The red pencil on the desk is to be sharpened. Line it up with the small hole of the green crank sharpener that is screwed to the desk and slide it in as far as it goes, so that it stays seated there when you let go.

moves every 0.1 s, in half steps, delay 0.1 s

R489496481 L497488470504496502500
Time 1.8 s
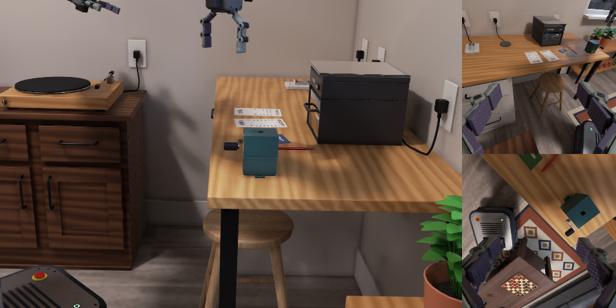C519 R495548584501600499571499430106e451459519 L390539761586528458461486409106e323494706

R489502481e479586494 L495494475e484520492
R487516480e484580497 L494508472e493526496
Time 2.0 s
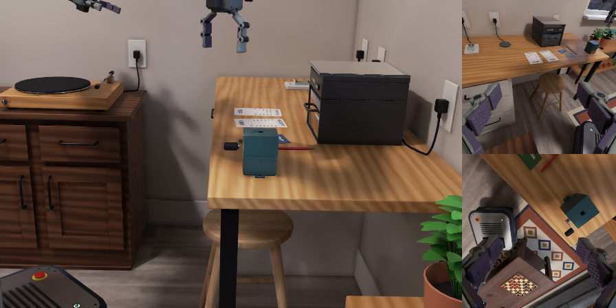C519 R495548585500600500571500430106e449465519 L390539760587530460462486408106e319499703

R487532476e489576499 L495528479e522514515
R490552479e487600500 L496548485e533514523
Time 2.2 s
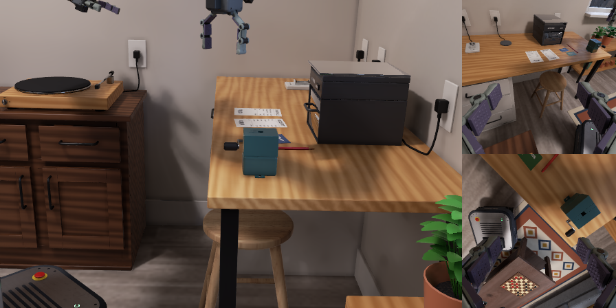C519 R495551584500600499571499430106e449468519 L390541759587530461463487408106e317502702

R493560483e484614501 L497558487500498500500e537516525
R493556483e486604502 L497554487e533520523
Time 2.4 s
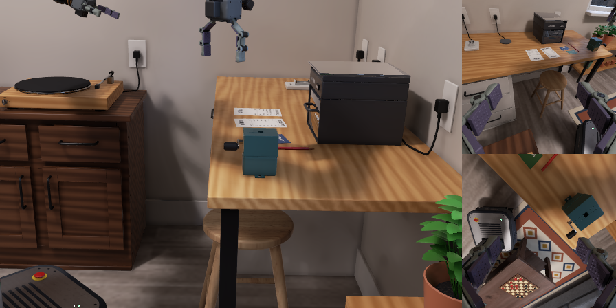C519 R495556584500600499571499430106e448474518 L390547759587530461463487408106e319506703

R491546482e494584504 L496544485e526524520
R489530481e501552503 L495526484e517524515
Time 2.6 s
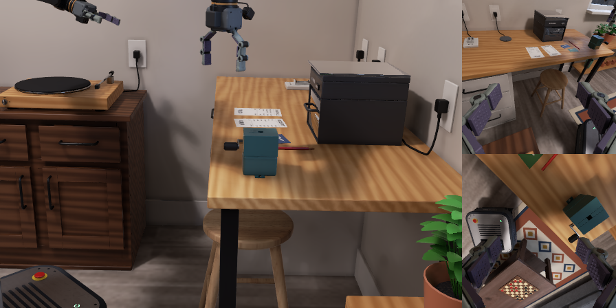C519 R495561584500600499571499430106e448479518 L390552760587529461463486408106e319510703

R489512481e501536503 Le517506515
hold
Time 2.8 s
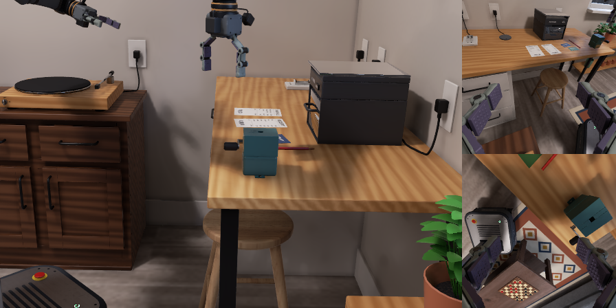C519 R495563584500600499571499430106e449480519 L390554759587529461463486408106e318514702

hold
hold
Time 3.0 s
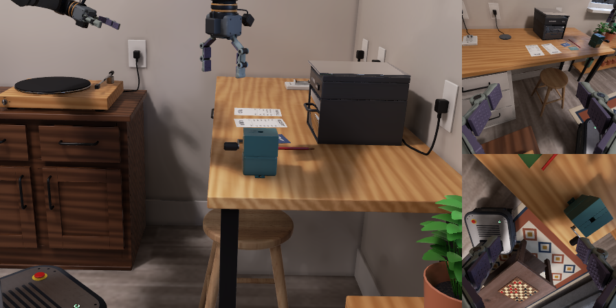C519 R495563584500600499571499430106e449480519 L390554759587529461463486408106e318515702

L498494486
hold
R491498482
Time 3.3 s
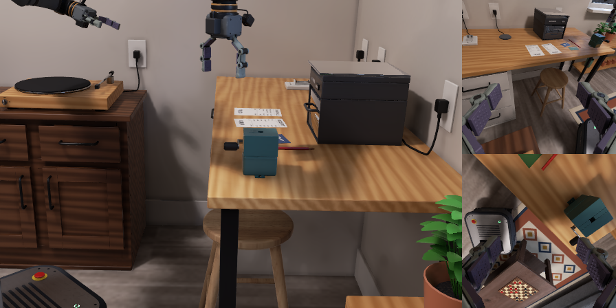C519 R495563584500600499571499430106e449480519 L390553759587529461463486408106e318515702

R500502482503504495500
R516510486506512487500
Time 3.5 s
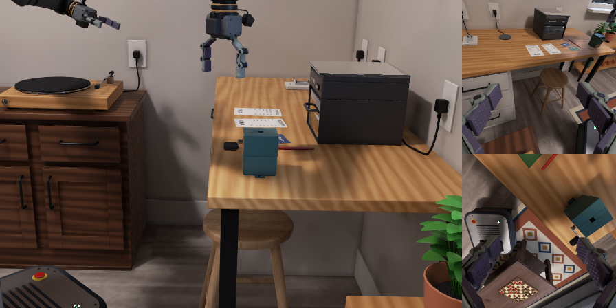C519 R495563584500600499571499430106e449481518 L390553759587529461463486408106e318515702

R535522488509520478500
R555532493512528470500
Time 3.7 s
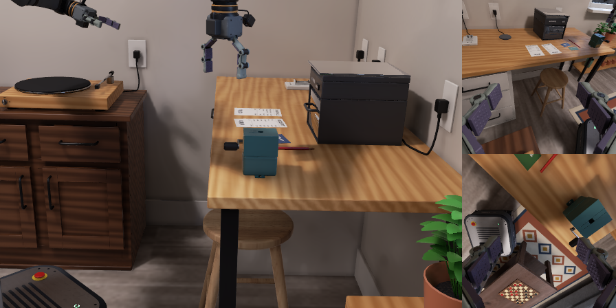C519 R498564584504600501568497427106e448483518 L390553759587529461463486408106e318515702

R570542499514536462500
R578548505517544457500
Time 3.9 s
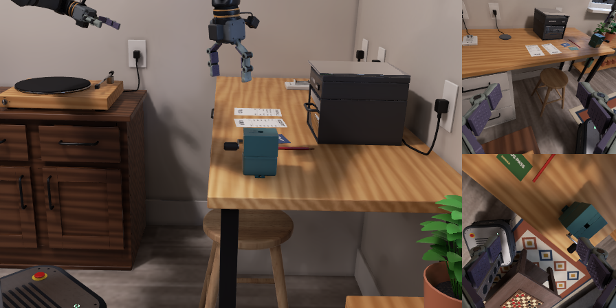C519 R503567585513599503562494421106e446491518 L390553759587529461463486408106e317515702

R579552512517548453500
R576550522520548450500
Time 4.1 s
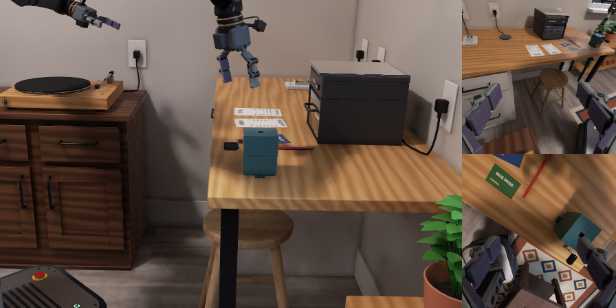C519 R510571586526596505550491414106e442501520 L390553759587530461463486408106e317515702

R567548531520546450500
R555544538521544452500
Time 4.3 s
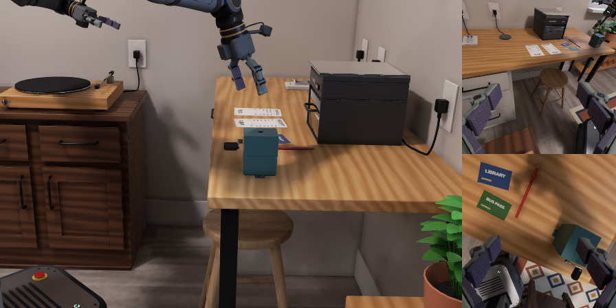C519 R517576588540592505536490407106e437512525 L390553759587530461463486408106e317515702

R539538544519540456500
R526532546519534462500
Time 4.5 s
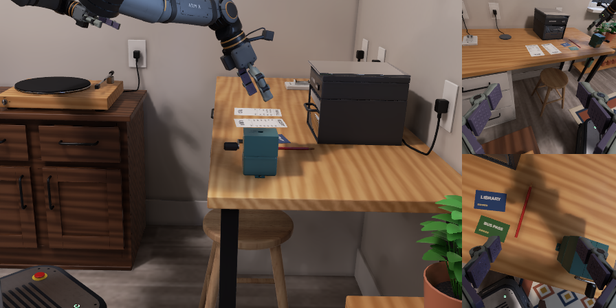C519 R522579592552585505522492403106e433521531 L390553759587530461463486408106e317515702

R515524547517526466500
R507516544513518473500
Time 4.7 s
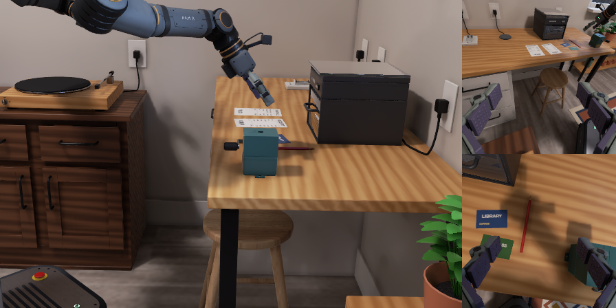C519 R524582596561579503512495401106e429527537 L390553759587530461463486408106e317515702

R502512537511514478500
R502506523507508486500
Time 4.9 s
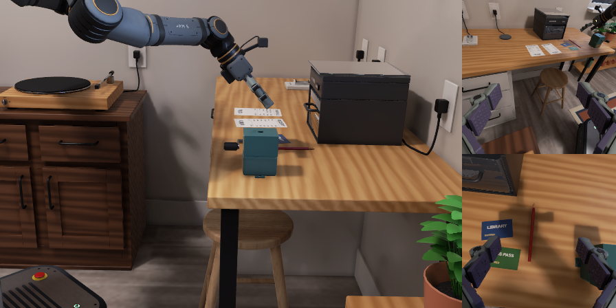C519 R524583600567574503506498400106e426530541 L390554759587529461463486408106e317515702

R499506511
hold
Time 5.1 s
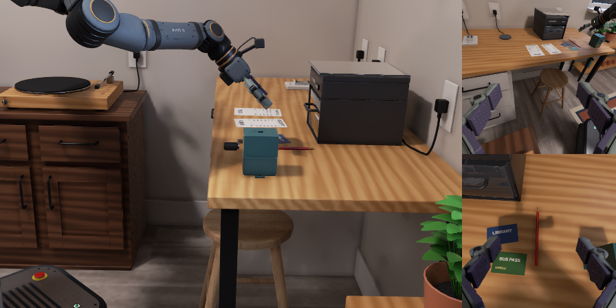C519 R525583602570571502504500400106e425532543 L390554759587529461463486408106e317515702

hold
hold
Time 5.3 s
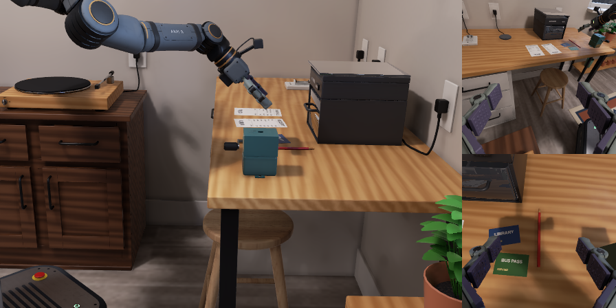C519 R524584603571571502504500400106e425532543 L390553759587529461463486408106e317515702

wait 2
R501502494
R500504491
R501504489
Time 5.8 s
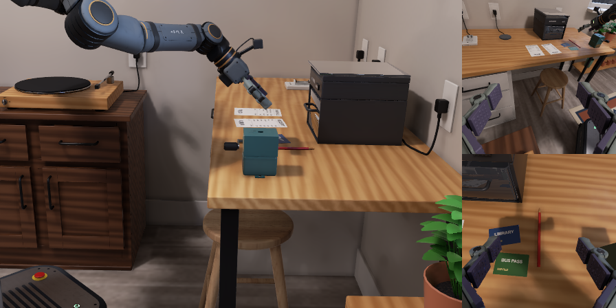C519 R524584603571571503504500400106e425532543 L390554759587529461463486408106e317515702

hold
hold
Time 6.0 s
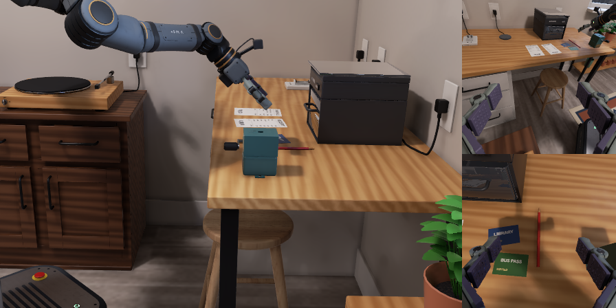C519 R524584602571571503504500400106e425532543 L390553759587529461463486408106e317515702

hold
R500504496500500500460
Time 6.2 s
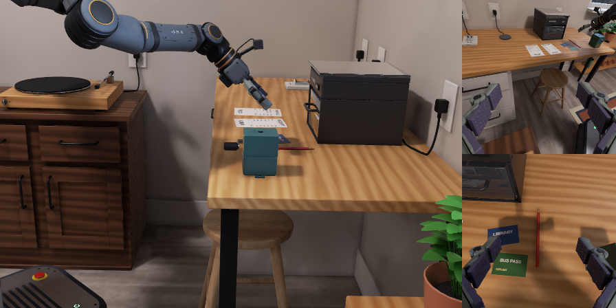C519 R525584602571571503504500400106e425532543 L390553759587529461463486408106e317515702

R506518496500500500460
R513536497500500500460
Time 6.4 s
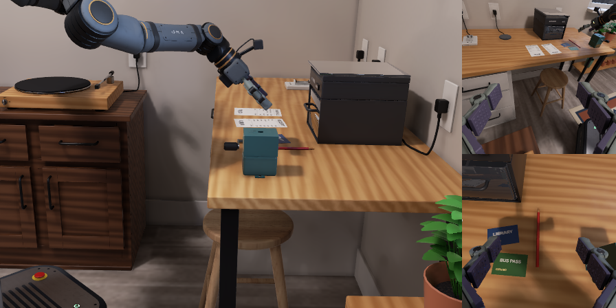C519 R525585602571571502504500400105e425532543 L390553759587529461463486408106e317515702

R519556498500500500460
R523570498500500500460
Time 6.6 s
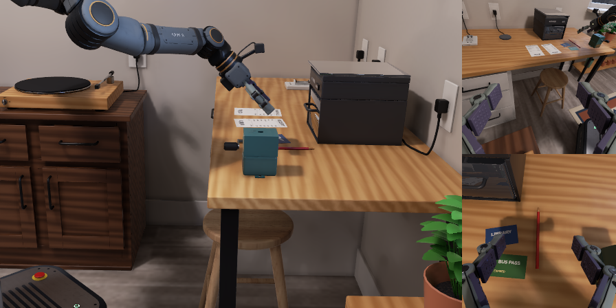C519 R526589602571571502504500400084e425533546 L390553759587529461463486408106e317515702

R526580497500502500460
R528582498501500498460
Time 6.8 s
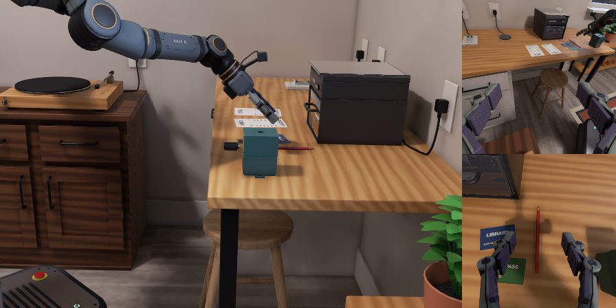C519 R529595602570571502503499400054e425534551 L390553759587529461463486408106e317515702

R527578500501500498474
R522570500
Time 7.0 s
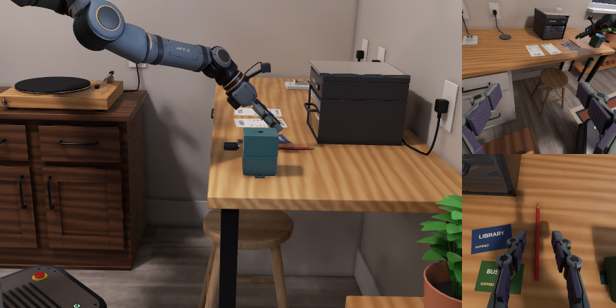C519 R531602602571571502503500400028e427535556 L390554759587529461463486408106e317515702

R518556500
R514544498
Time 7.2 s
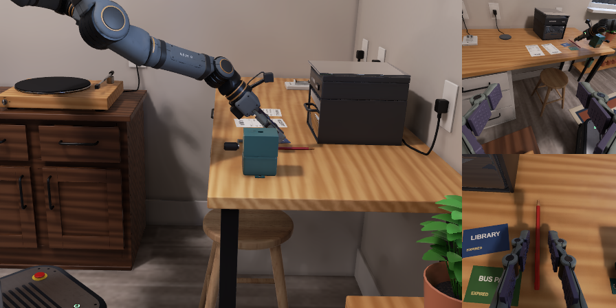C519 R533607602571570502503500400028e429534561 L390554759587529461463486408106e317515702

R510532498
R508522497
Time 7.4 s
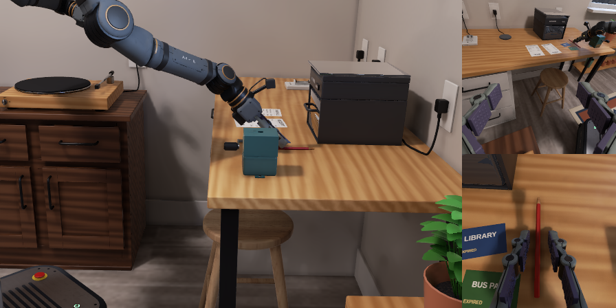C519 R534611602571570502503500400028e430534564 L390554759587529461463486408106e317515702

R504512497
R502506496
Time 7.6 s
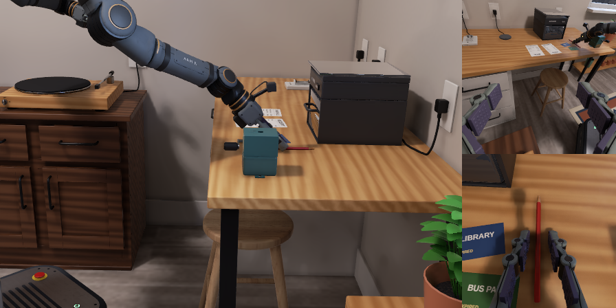C519 R535612602571570502503500400028e431533565 L390554759587529461463486408106e317515702

hold
hold
hold
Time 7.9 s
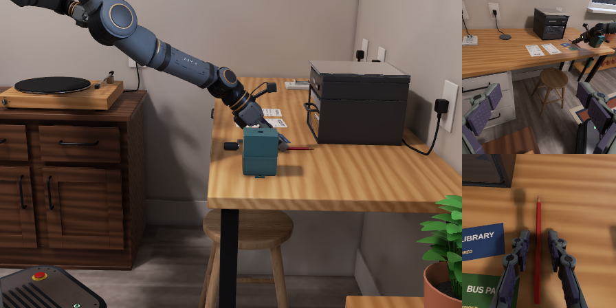C519 R535612603571570502503500400028e431533565 L390553759587529461463486408106e317515702

R499504497501500503487
R499504497501500503490
R499506497500500500490
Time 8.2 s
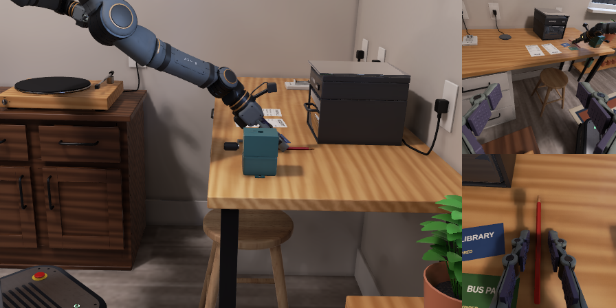C519 R535612603571571502503500400027e431533565 L390553759587529461463486408106e317515702

R499506497500500500500
R499506497500500500490
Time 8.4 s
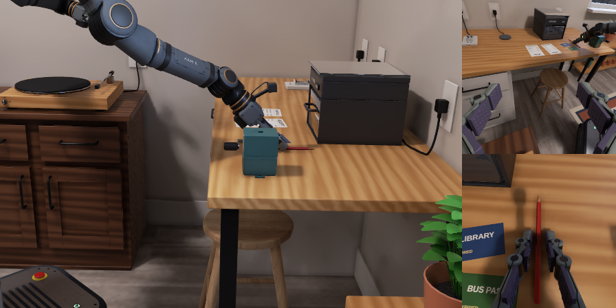C519 R535612603571570502503500400019e431533565 L390553759587529461463486408106e317515702

R499504497500500500491
R500504496500500500491
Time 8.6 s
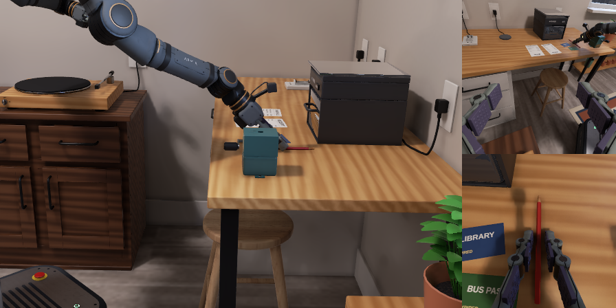C519 R535612603571570502504500400014e431533566 L390554759587529461463486408106e317515702

R501504494500500500486
R501504494
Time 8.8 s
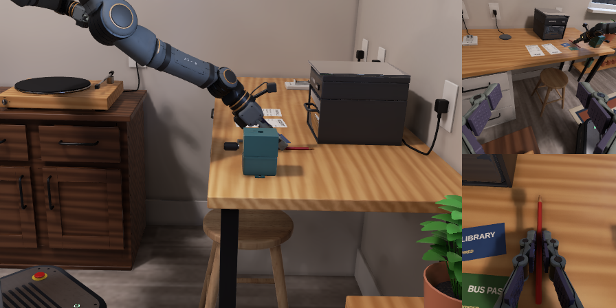C519 R535612603571570502504500400007e431533565 L390554759587529461463486408106e317515702

hold
L495494487
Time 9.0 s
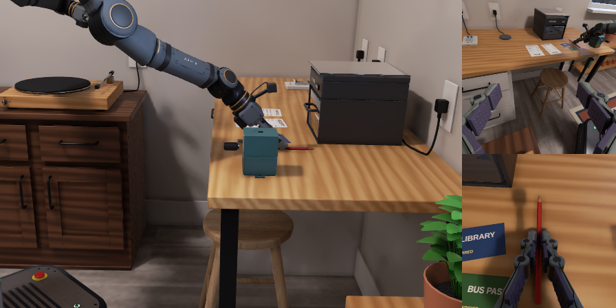C519 R535612603571570503504500400006e431533566 L390553759587529461463486408106e317515702

R498502495
R499490493496500503500
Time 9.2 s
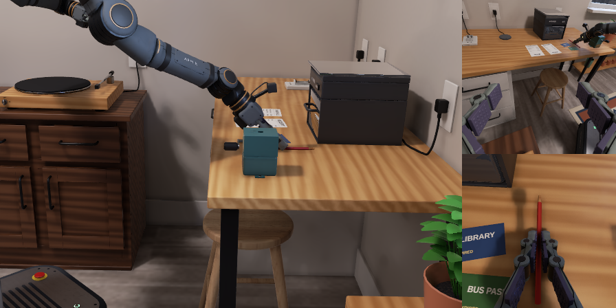C519 R535612603571570503504500400006e431533566 L390554759587529461463486408106e317515702

R496476489492498503500
R495462487485494504500
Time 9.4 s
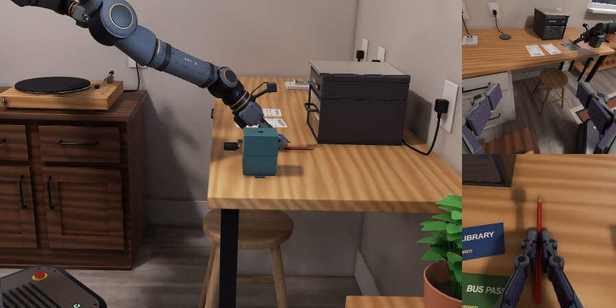C519 R535610602570571501504498400006e431533564 L390554759587529461463486408106e317515702

R493458483480490504500
R491458478472486506500
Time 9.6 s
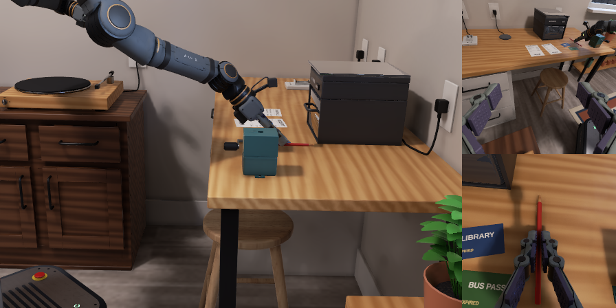C519 R534607601569572499507493400006e430534561 L390553759587529461463486408106e317515702

R491458473467484508500
R490460471462482510500
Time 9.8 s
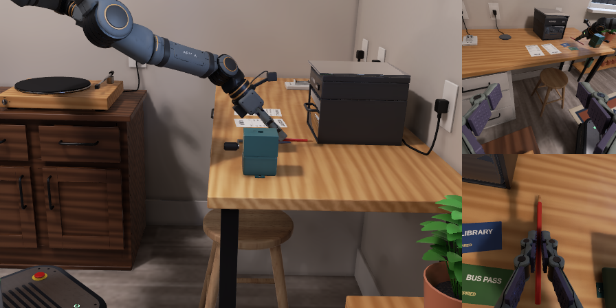C519 R533603599568573496512484402006e429534559 L390553759587529461463486408106e317515702

R489462468461480512500
R489464468460478514500
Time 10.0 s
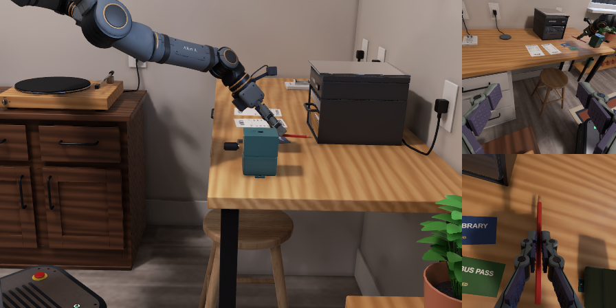C519 R532599597566575491518473405006e429533557 L390553759587529461463486408106e317515702

R490462466460478514500
R487464467459476515500
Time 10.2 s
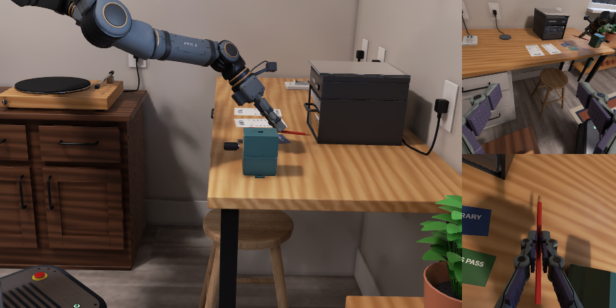C519 R531596595563576487526463411006e430533555 L390553759587529461463486408106e317515702

R488464465461476516500
R487466467461476516500
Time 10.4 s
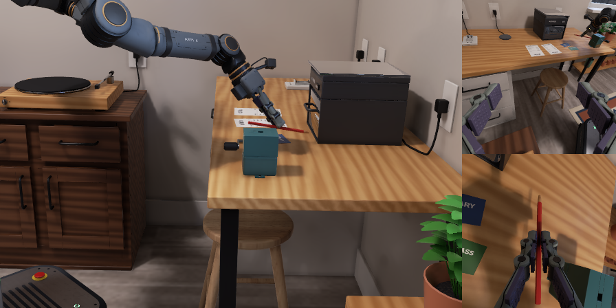C519 R530593592561577482534454418006e430532553 L390553759587529461463486408106e317515702

R490466466462476519500
R489464468462474519500
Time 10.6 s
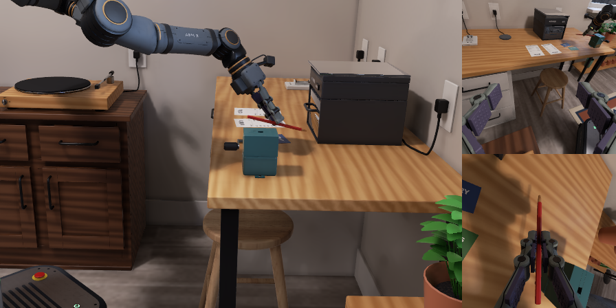C519 R529590590558578478542447426006e431531552 L390553759587529461463486408106e317515702

R489464468463474520500
R487464467463474520500
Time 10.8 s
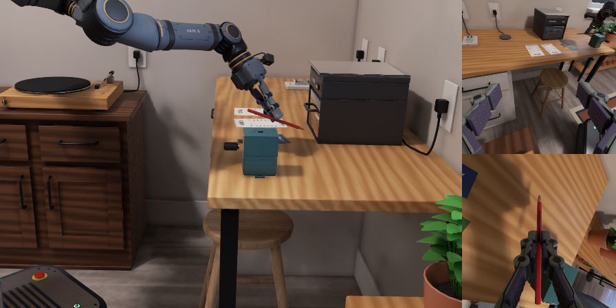C519 R528586588556579474551443436006e432531550 L390553759587529461463486408106e317515702

R488466465465474521500
R488466465464474523500
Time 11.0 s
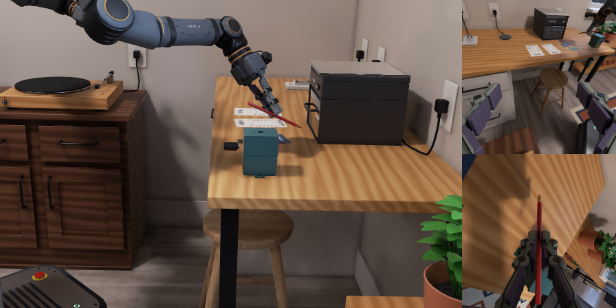C519 R527583585553579470559440447006e433530549 L390553759587529461463486408106e317515702

R488466465464474523500
R490464466466474523500
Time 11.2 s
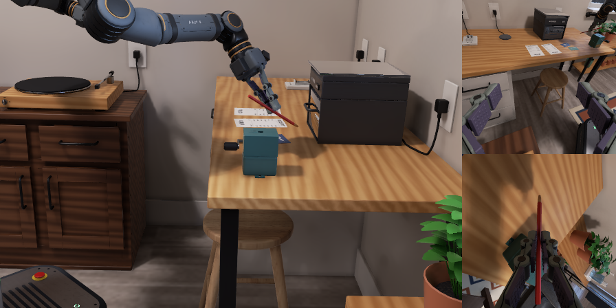C519 R526580583550579466567439458006e433529548 L390553759587529461463486408106e317515702

R487464467466474523500
R487464467468474524500
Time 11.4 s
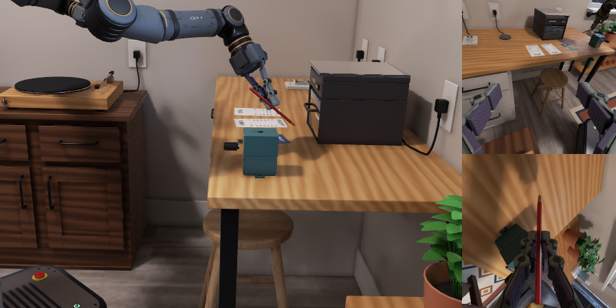C519 R525577580548579462574440470006e435528547 L390553759587529461463486408106e317515702

R488464465468474524500
R488466465469474527500
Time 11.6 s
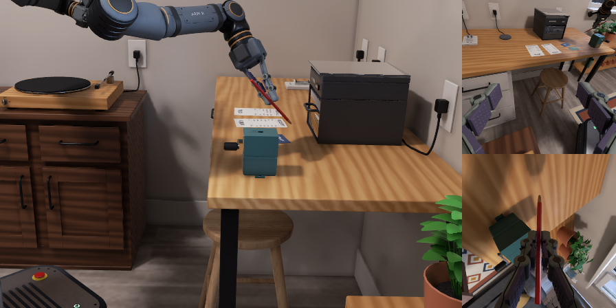C519 R524573578545579458581444482006e435527546 L390553759587529461463486408106e317515702

R488466465469476527500
R486466466469476527500
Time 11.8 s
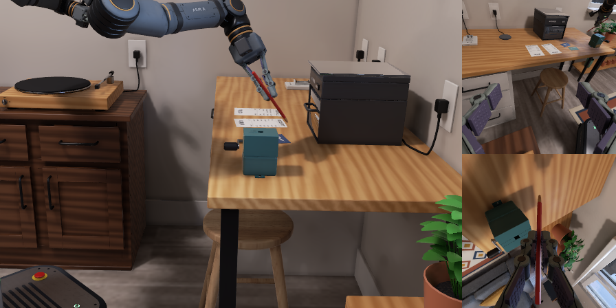C519 R523570575542578454586450493006e436525545 L390553759587529461463486408106e317515702

R486468464469476527500
R486470464470476530500
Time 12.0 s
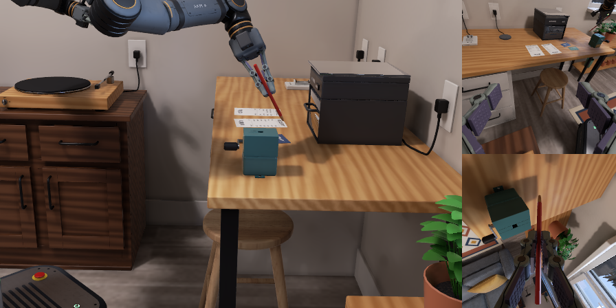C519 R521567573540577450590456504006e437525544 L390553759587529461463486408106e317515702

R486474464471478532500
R488478465471478532500
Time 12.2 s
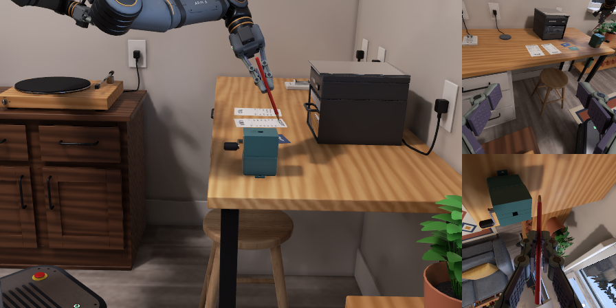C519 R520564571536576446593466514006e438524544 L390553759587529461463486408106e317515702

R488484465472480533500
R487492467475480532500
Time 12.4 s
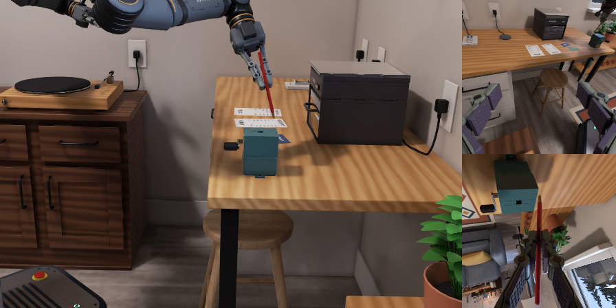C519 R519563568532575442595477523006e439523544 L390553759587529461463486408106e317515702

R486500469477484529500
R489508472481486524500
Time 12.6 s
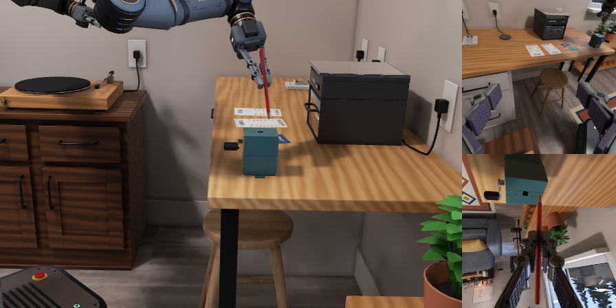C519 R518562566528573438595488529006e439523545 L390553759587529461463486408106e317515702

R491514478486488520500
R495520484491492513500
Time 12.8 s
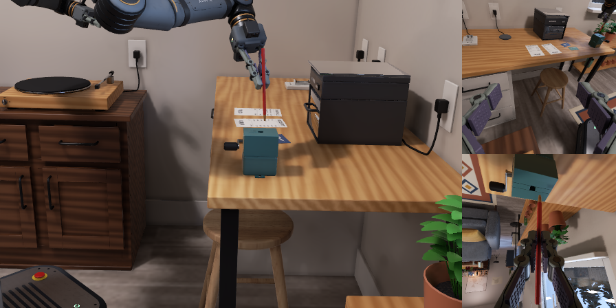C519 R517563564526572436594495533006e439524546 L390553759587529461463486408106e317515702

R495522487494494508500
R498518490
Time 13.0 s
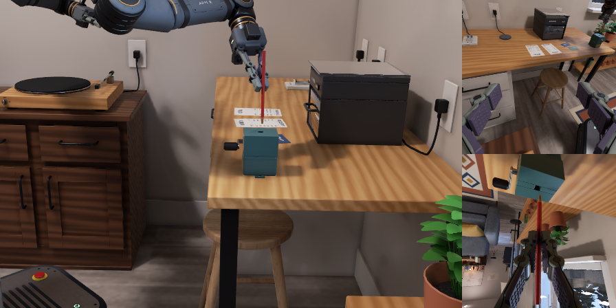C519 R517564564525571435594499535006e439524546 L390553759587529461463486408106e317515702

R497512492
R498504495500500500500
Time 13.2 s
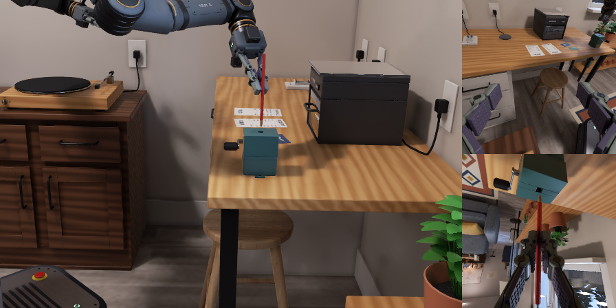C519 R517566563525571434594500535006e439525547 L390553759587529461463486408106e317515702

R498502495
hold
hold
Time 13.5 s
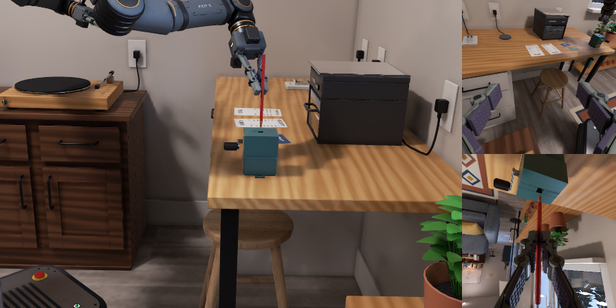C519 R517565564525571434594500535006e439525547 L390553759587529461463486408106e317515702

R501506494
R501510494
R501514494
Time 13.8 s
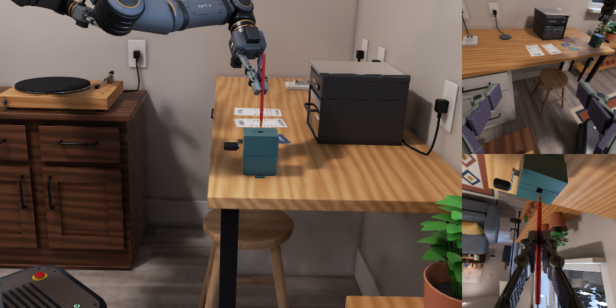C519 R517566563525571434594500535006e439525547 L390553759587529461463486408106e317515702

R501514494
R499516493
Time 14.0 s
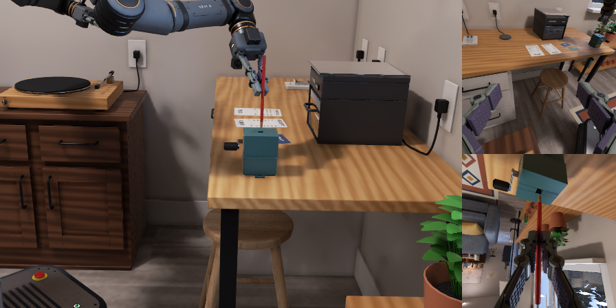C519 R517567563525571434594500535006e438525548 L390553759587529461463486408106e317515702

R498516495
R498518495
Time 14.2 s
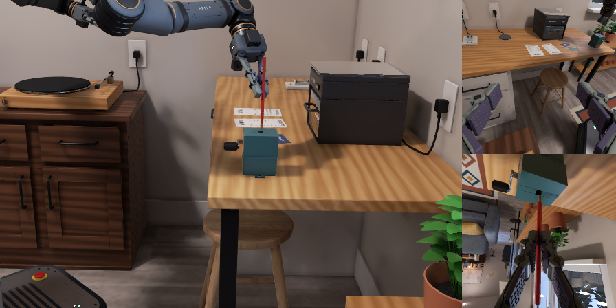C519 R517568563525571434594500535006e438525548 L390553759587529461463486408106e317515702

R498518495
R500516496
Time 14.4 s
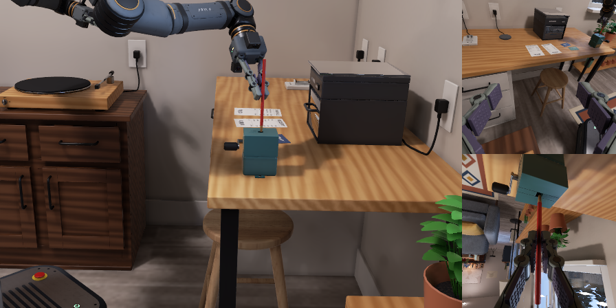C519 R517569563525571434594500535006e438526548 L390553759587529461463486408106e317515702

R498516495
R500516496
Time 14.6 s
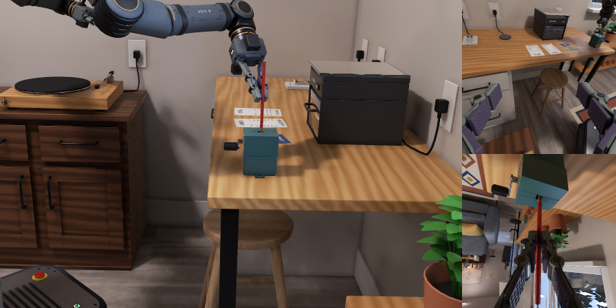C519 R517570563525571434594500535006e438526549 L390553759587529461463486408106e317515702

R498516495
R500516496
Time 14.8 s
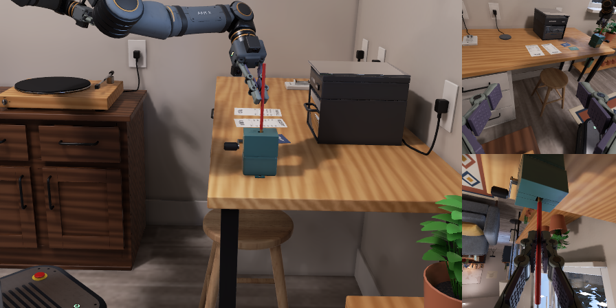C519 R517571563525571434594500535006e437526549 L390553759587529461463486408106e317515702

R498516495
R498518495
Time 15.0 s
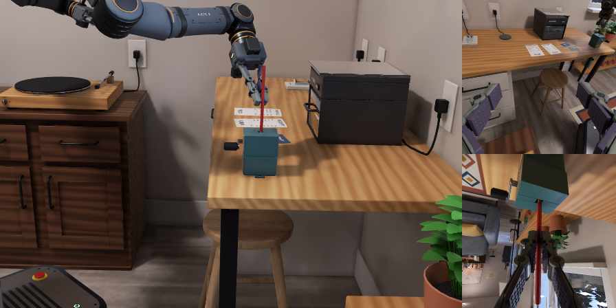C519 R517573563525571434594500535006e437527550 L390553759587529461463486408106e317515702

R498516495
R500516496
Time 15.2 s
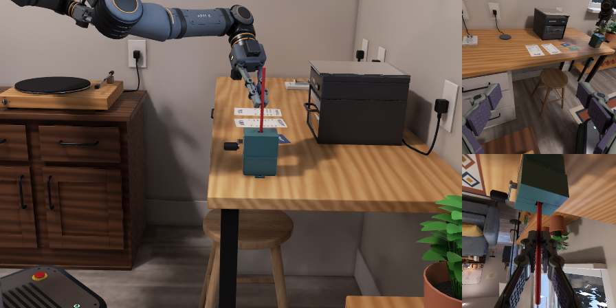C519 R517574563525571434594500535006e437527550 L390553759587529461463486408106e317515702

R500516496
R500516496
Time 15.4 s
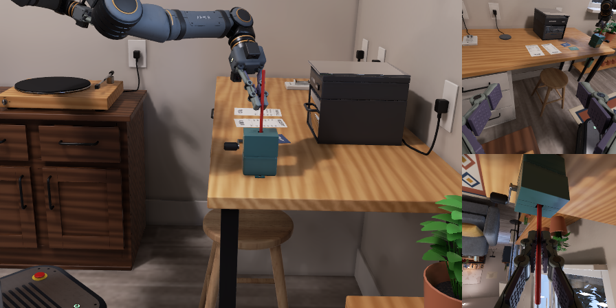C519 R517575563525571434594500535006e437527551 L390553759587529461463486408106e317515702

R500516496
R500516496
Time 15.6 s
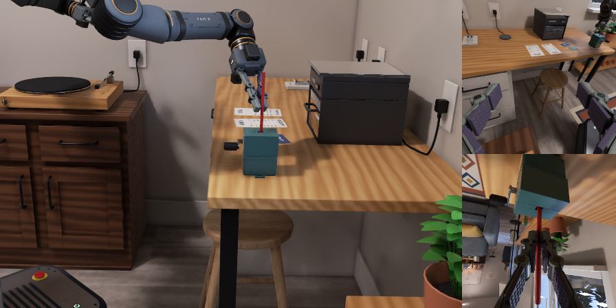C519 R517576563525571434594500535006e437528551 L390553759587529461463486408106e317515702

R497516496
R497518496
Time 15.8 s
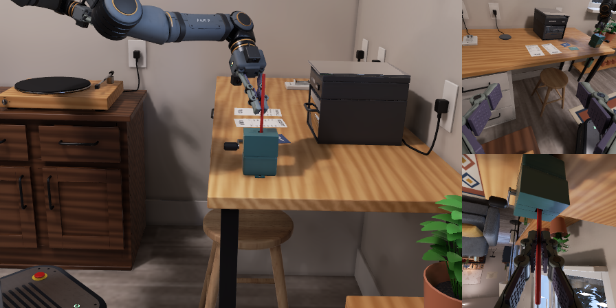C519 R517577563525571434594500535006e436528552 L390553759587529461463486408106e317515702

R498518495
R500516496
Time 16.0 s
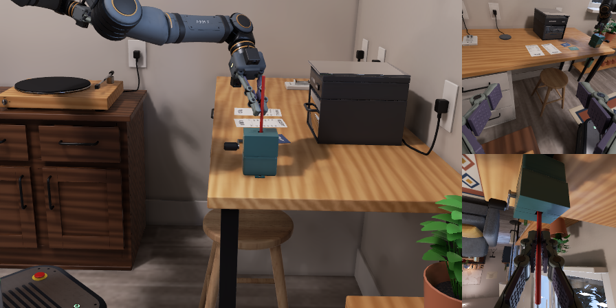C519 R517579563525571434594500535006e436528552 L390553759587529461463486408106e317515702

R500516496
R500516496
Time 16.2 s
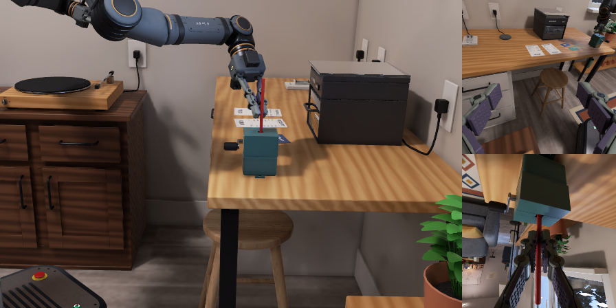C519 R517580563525571434594500535006e436528553 L390553759587529461463486408106e317515702

R500516496
R500516496
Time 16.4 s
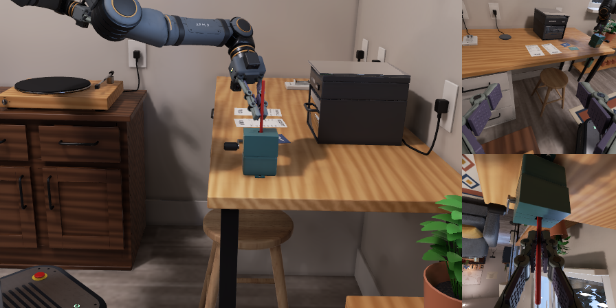C519 R517581563525571434594500535006e436529553 L390553759587529461463486408106e317515702

R497520496
R500502496 L498494486502498501500
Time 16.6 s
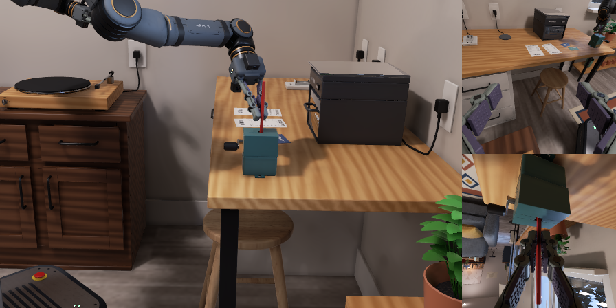C519 R517581563525570433594500535006e436529554 L389553759587529461463486408106e317515702

hold
R501502494
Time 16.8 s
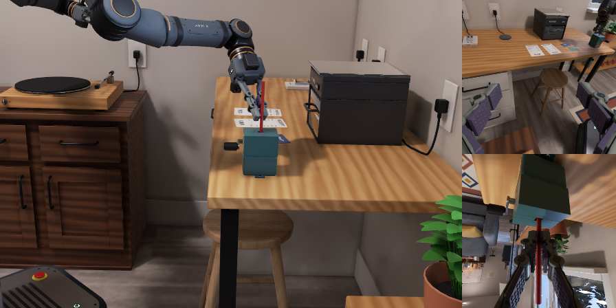C519 R517581564525570434594500535006e436529554 L389553759587529461463487408106e317515702

hold
R498502495
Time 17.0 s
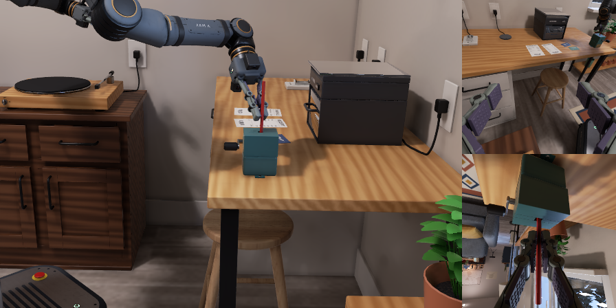C519 R517581564524571434594500535006e436529553 L390553759587530461463487408106e317515702

hold
R498502495500500500534
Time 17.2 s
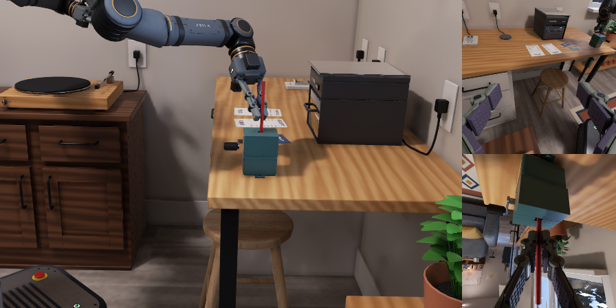C519 R517581563525571434594500535006e436529553 L390553759587530461463487408106e317515702

hold
hold
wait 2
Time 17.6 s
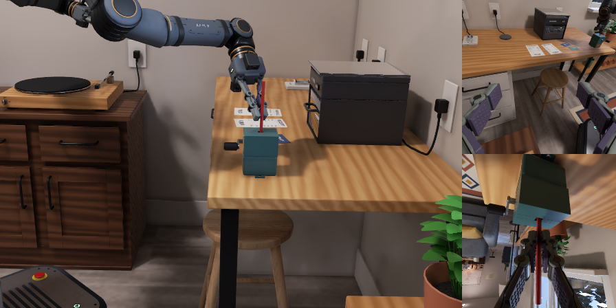C519 R517581563525571434594500535006e436529553 L390553759587530461463487408106e317515702

hold
hold
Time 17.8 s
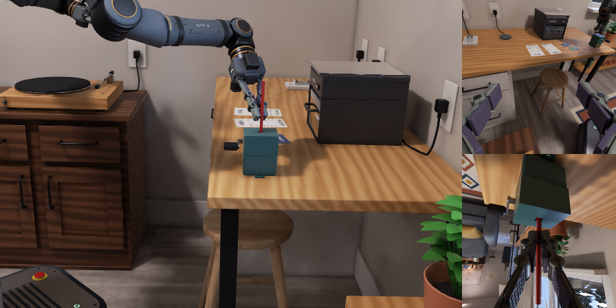C519 R517581563525571434594500535013e436529553 L390553759587530461463487408106e317515702

hold
hold
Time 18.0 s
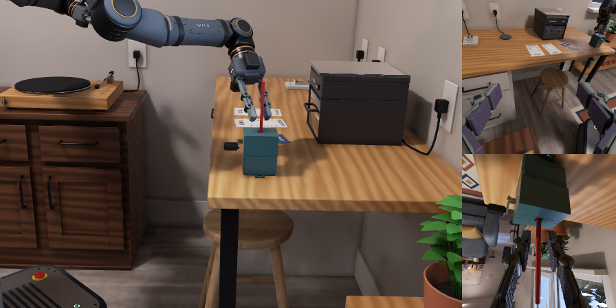C519 R517581563525571434594500535038e436529553 L390553759587530461463487408106e317515702

hold
R498502499
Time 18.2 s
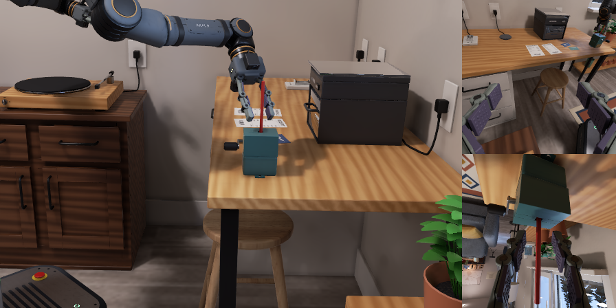C519 R517581563525571434594500535040e436529553 L390553759587530461463487408106e317515702

R494498508
R488492523
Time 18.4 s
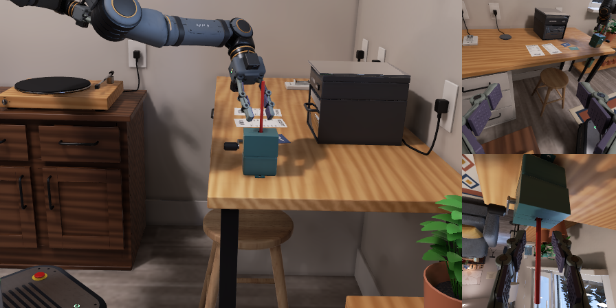C519 R517581564525571434594500535040e436529553 L390553759587530461463487408106e317515702

R482486540
R476482553
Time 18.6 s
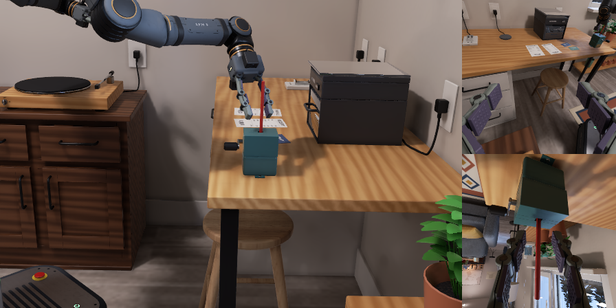C519 R516579567525571434594500535040e435529555 L390553759587530461463487408106e317515702

R471476568
R467474575
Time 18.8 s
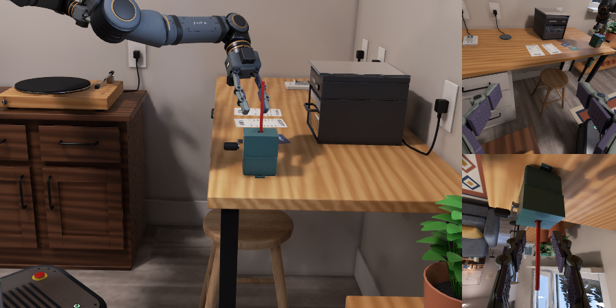C519 R514577573525571434594500535040e434531558 L390553759587530461463487408106e317515702

R467472580
R468476574
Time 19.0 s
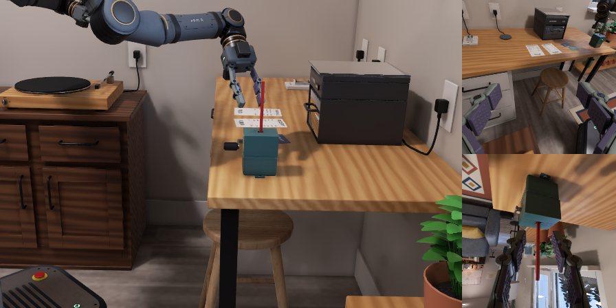C519 R511575580525571434594500535040e433532563 L390553759587530461463487408106e317515702

R473478565
R477482551
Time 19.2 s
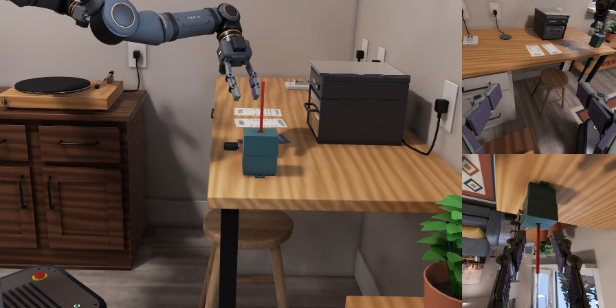C519 R508573587525571434593500535040e431533568 L390553759587530461463487408106e317515702

R487490531
hold
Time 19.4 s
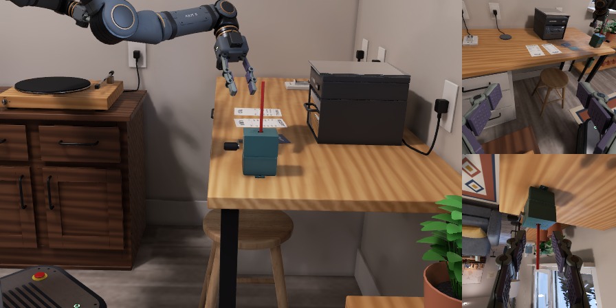C519 R507571591525571434594500535040e431533572 L390553759587530461463487408106e317515702

R498502499
hold
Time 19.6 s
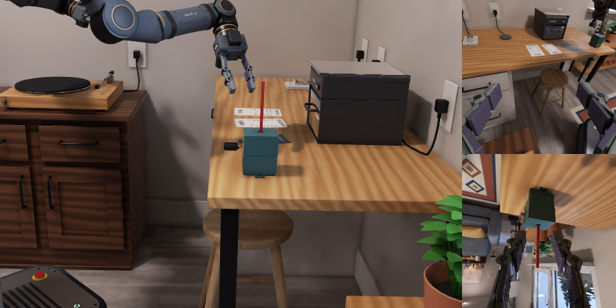C519 R507571592525571434594500535040e431533572 L390553759587530461463487408106e317515702

hold
hold
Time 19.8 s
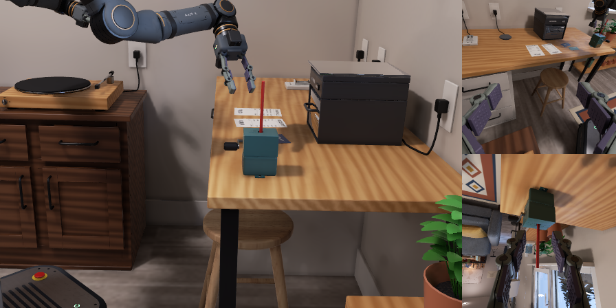C519 R507571592525571434594500535040e431533572 L390553759587530461463487408106e317515702

hold
hold
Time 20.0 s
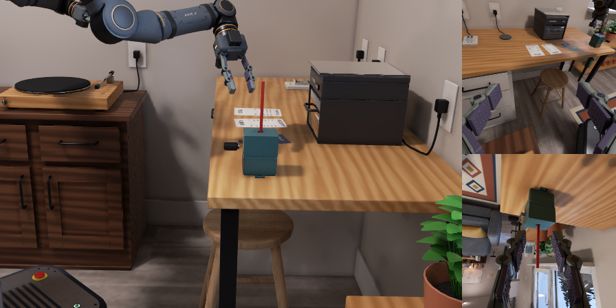C519 R507571592525571434594500535040e431533572 L390553759587530461463487408106e317515702

hold
hold
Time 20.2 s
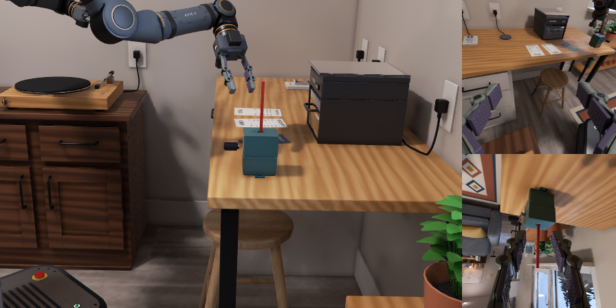C519 R507571592525571434594500535040e431533572 L390553759587530461463487408106e317515702

hold
hold
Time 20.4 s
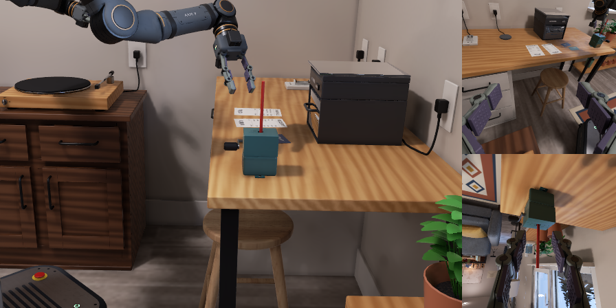C519 R507571592525571434594500535040e431533572 L390553759587530461463487408106e317515702

done
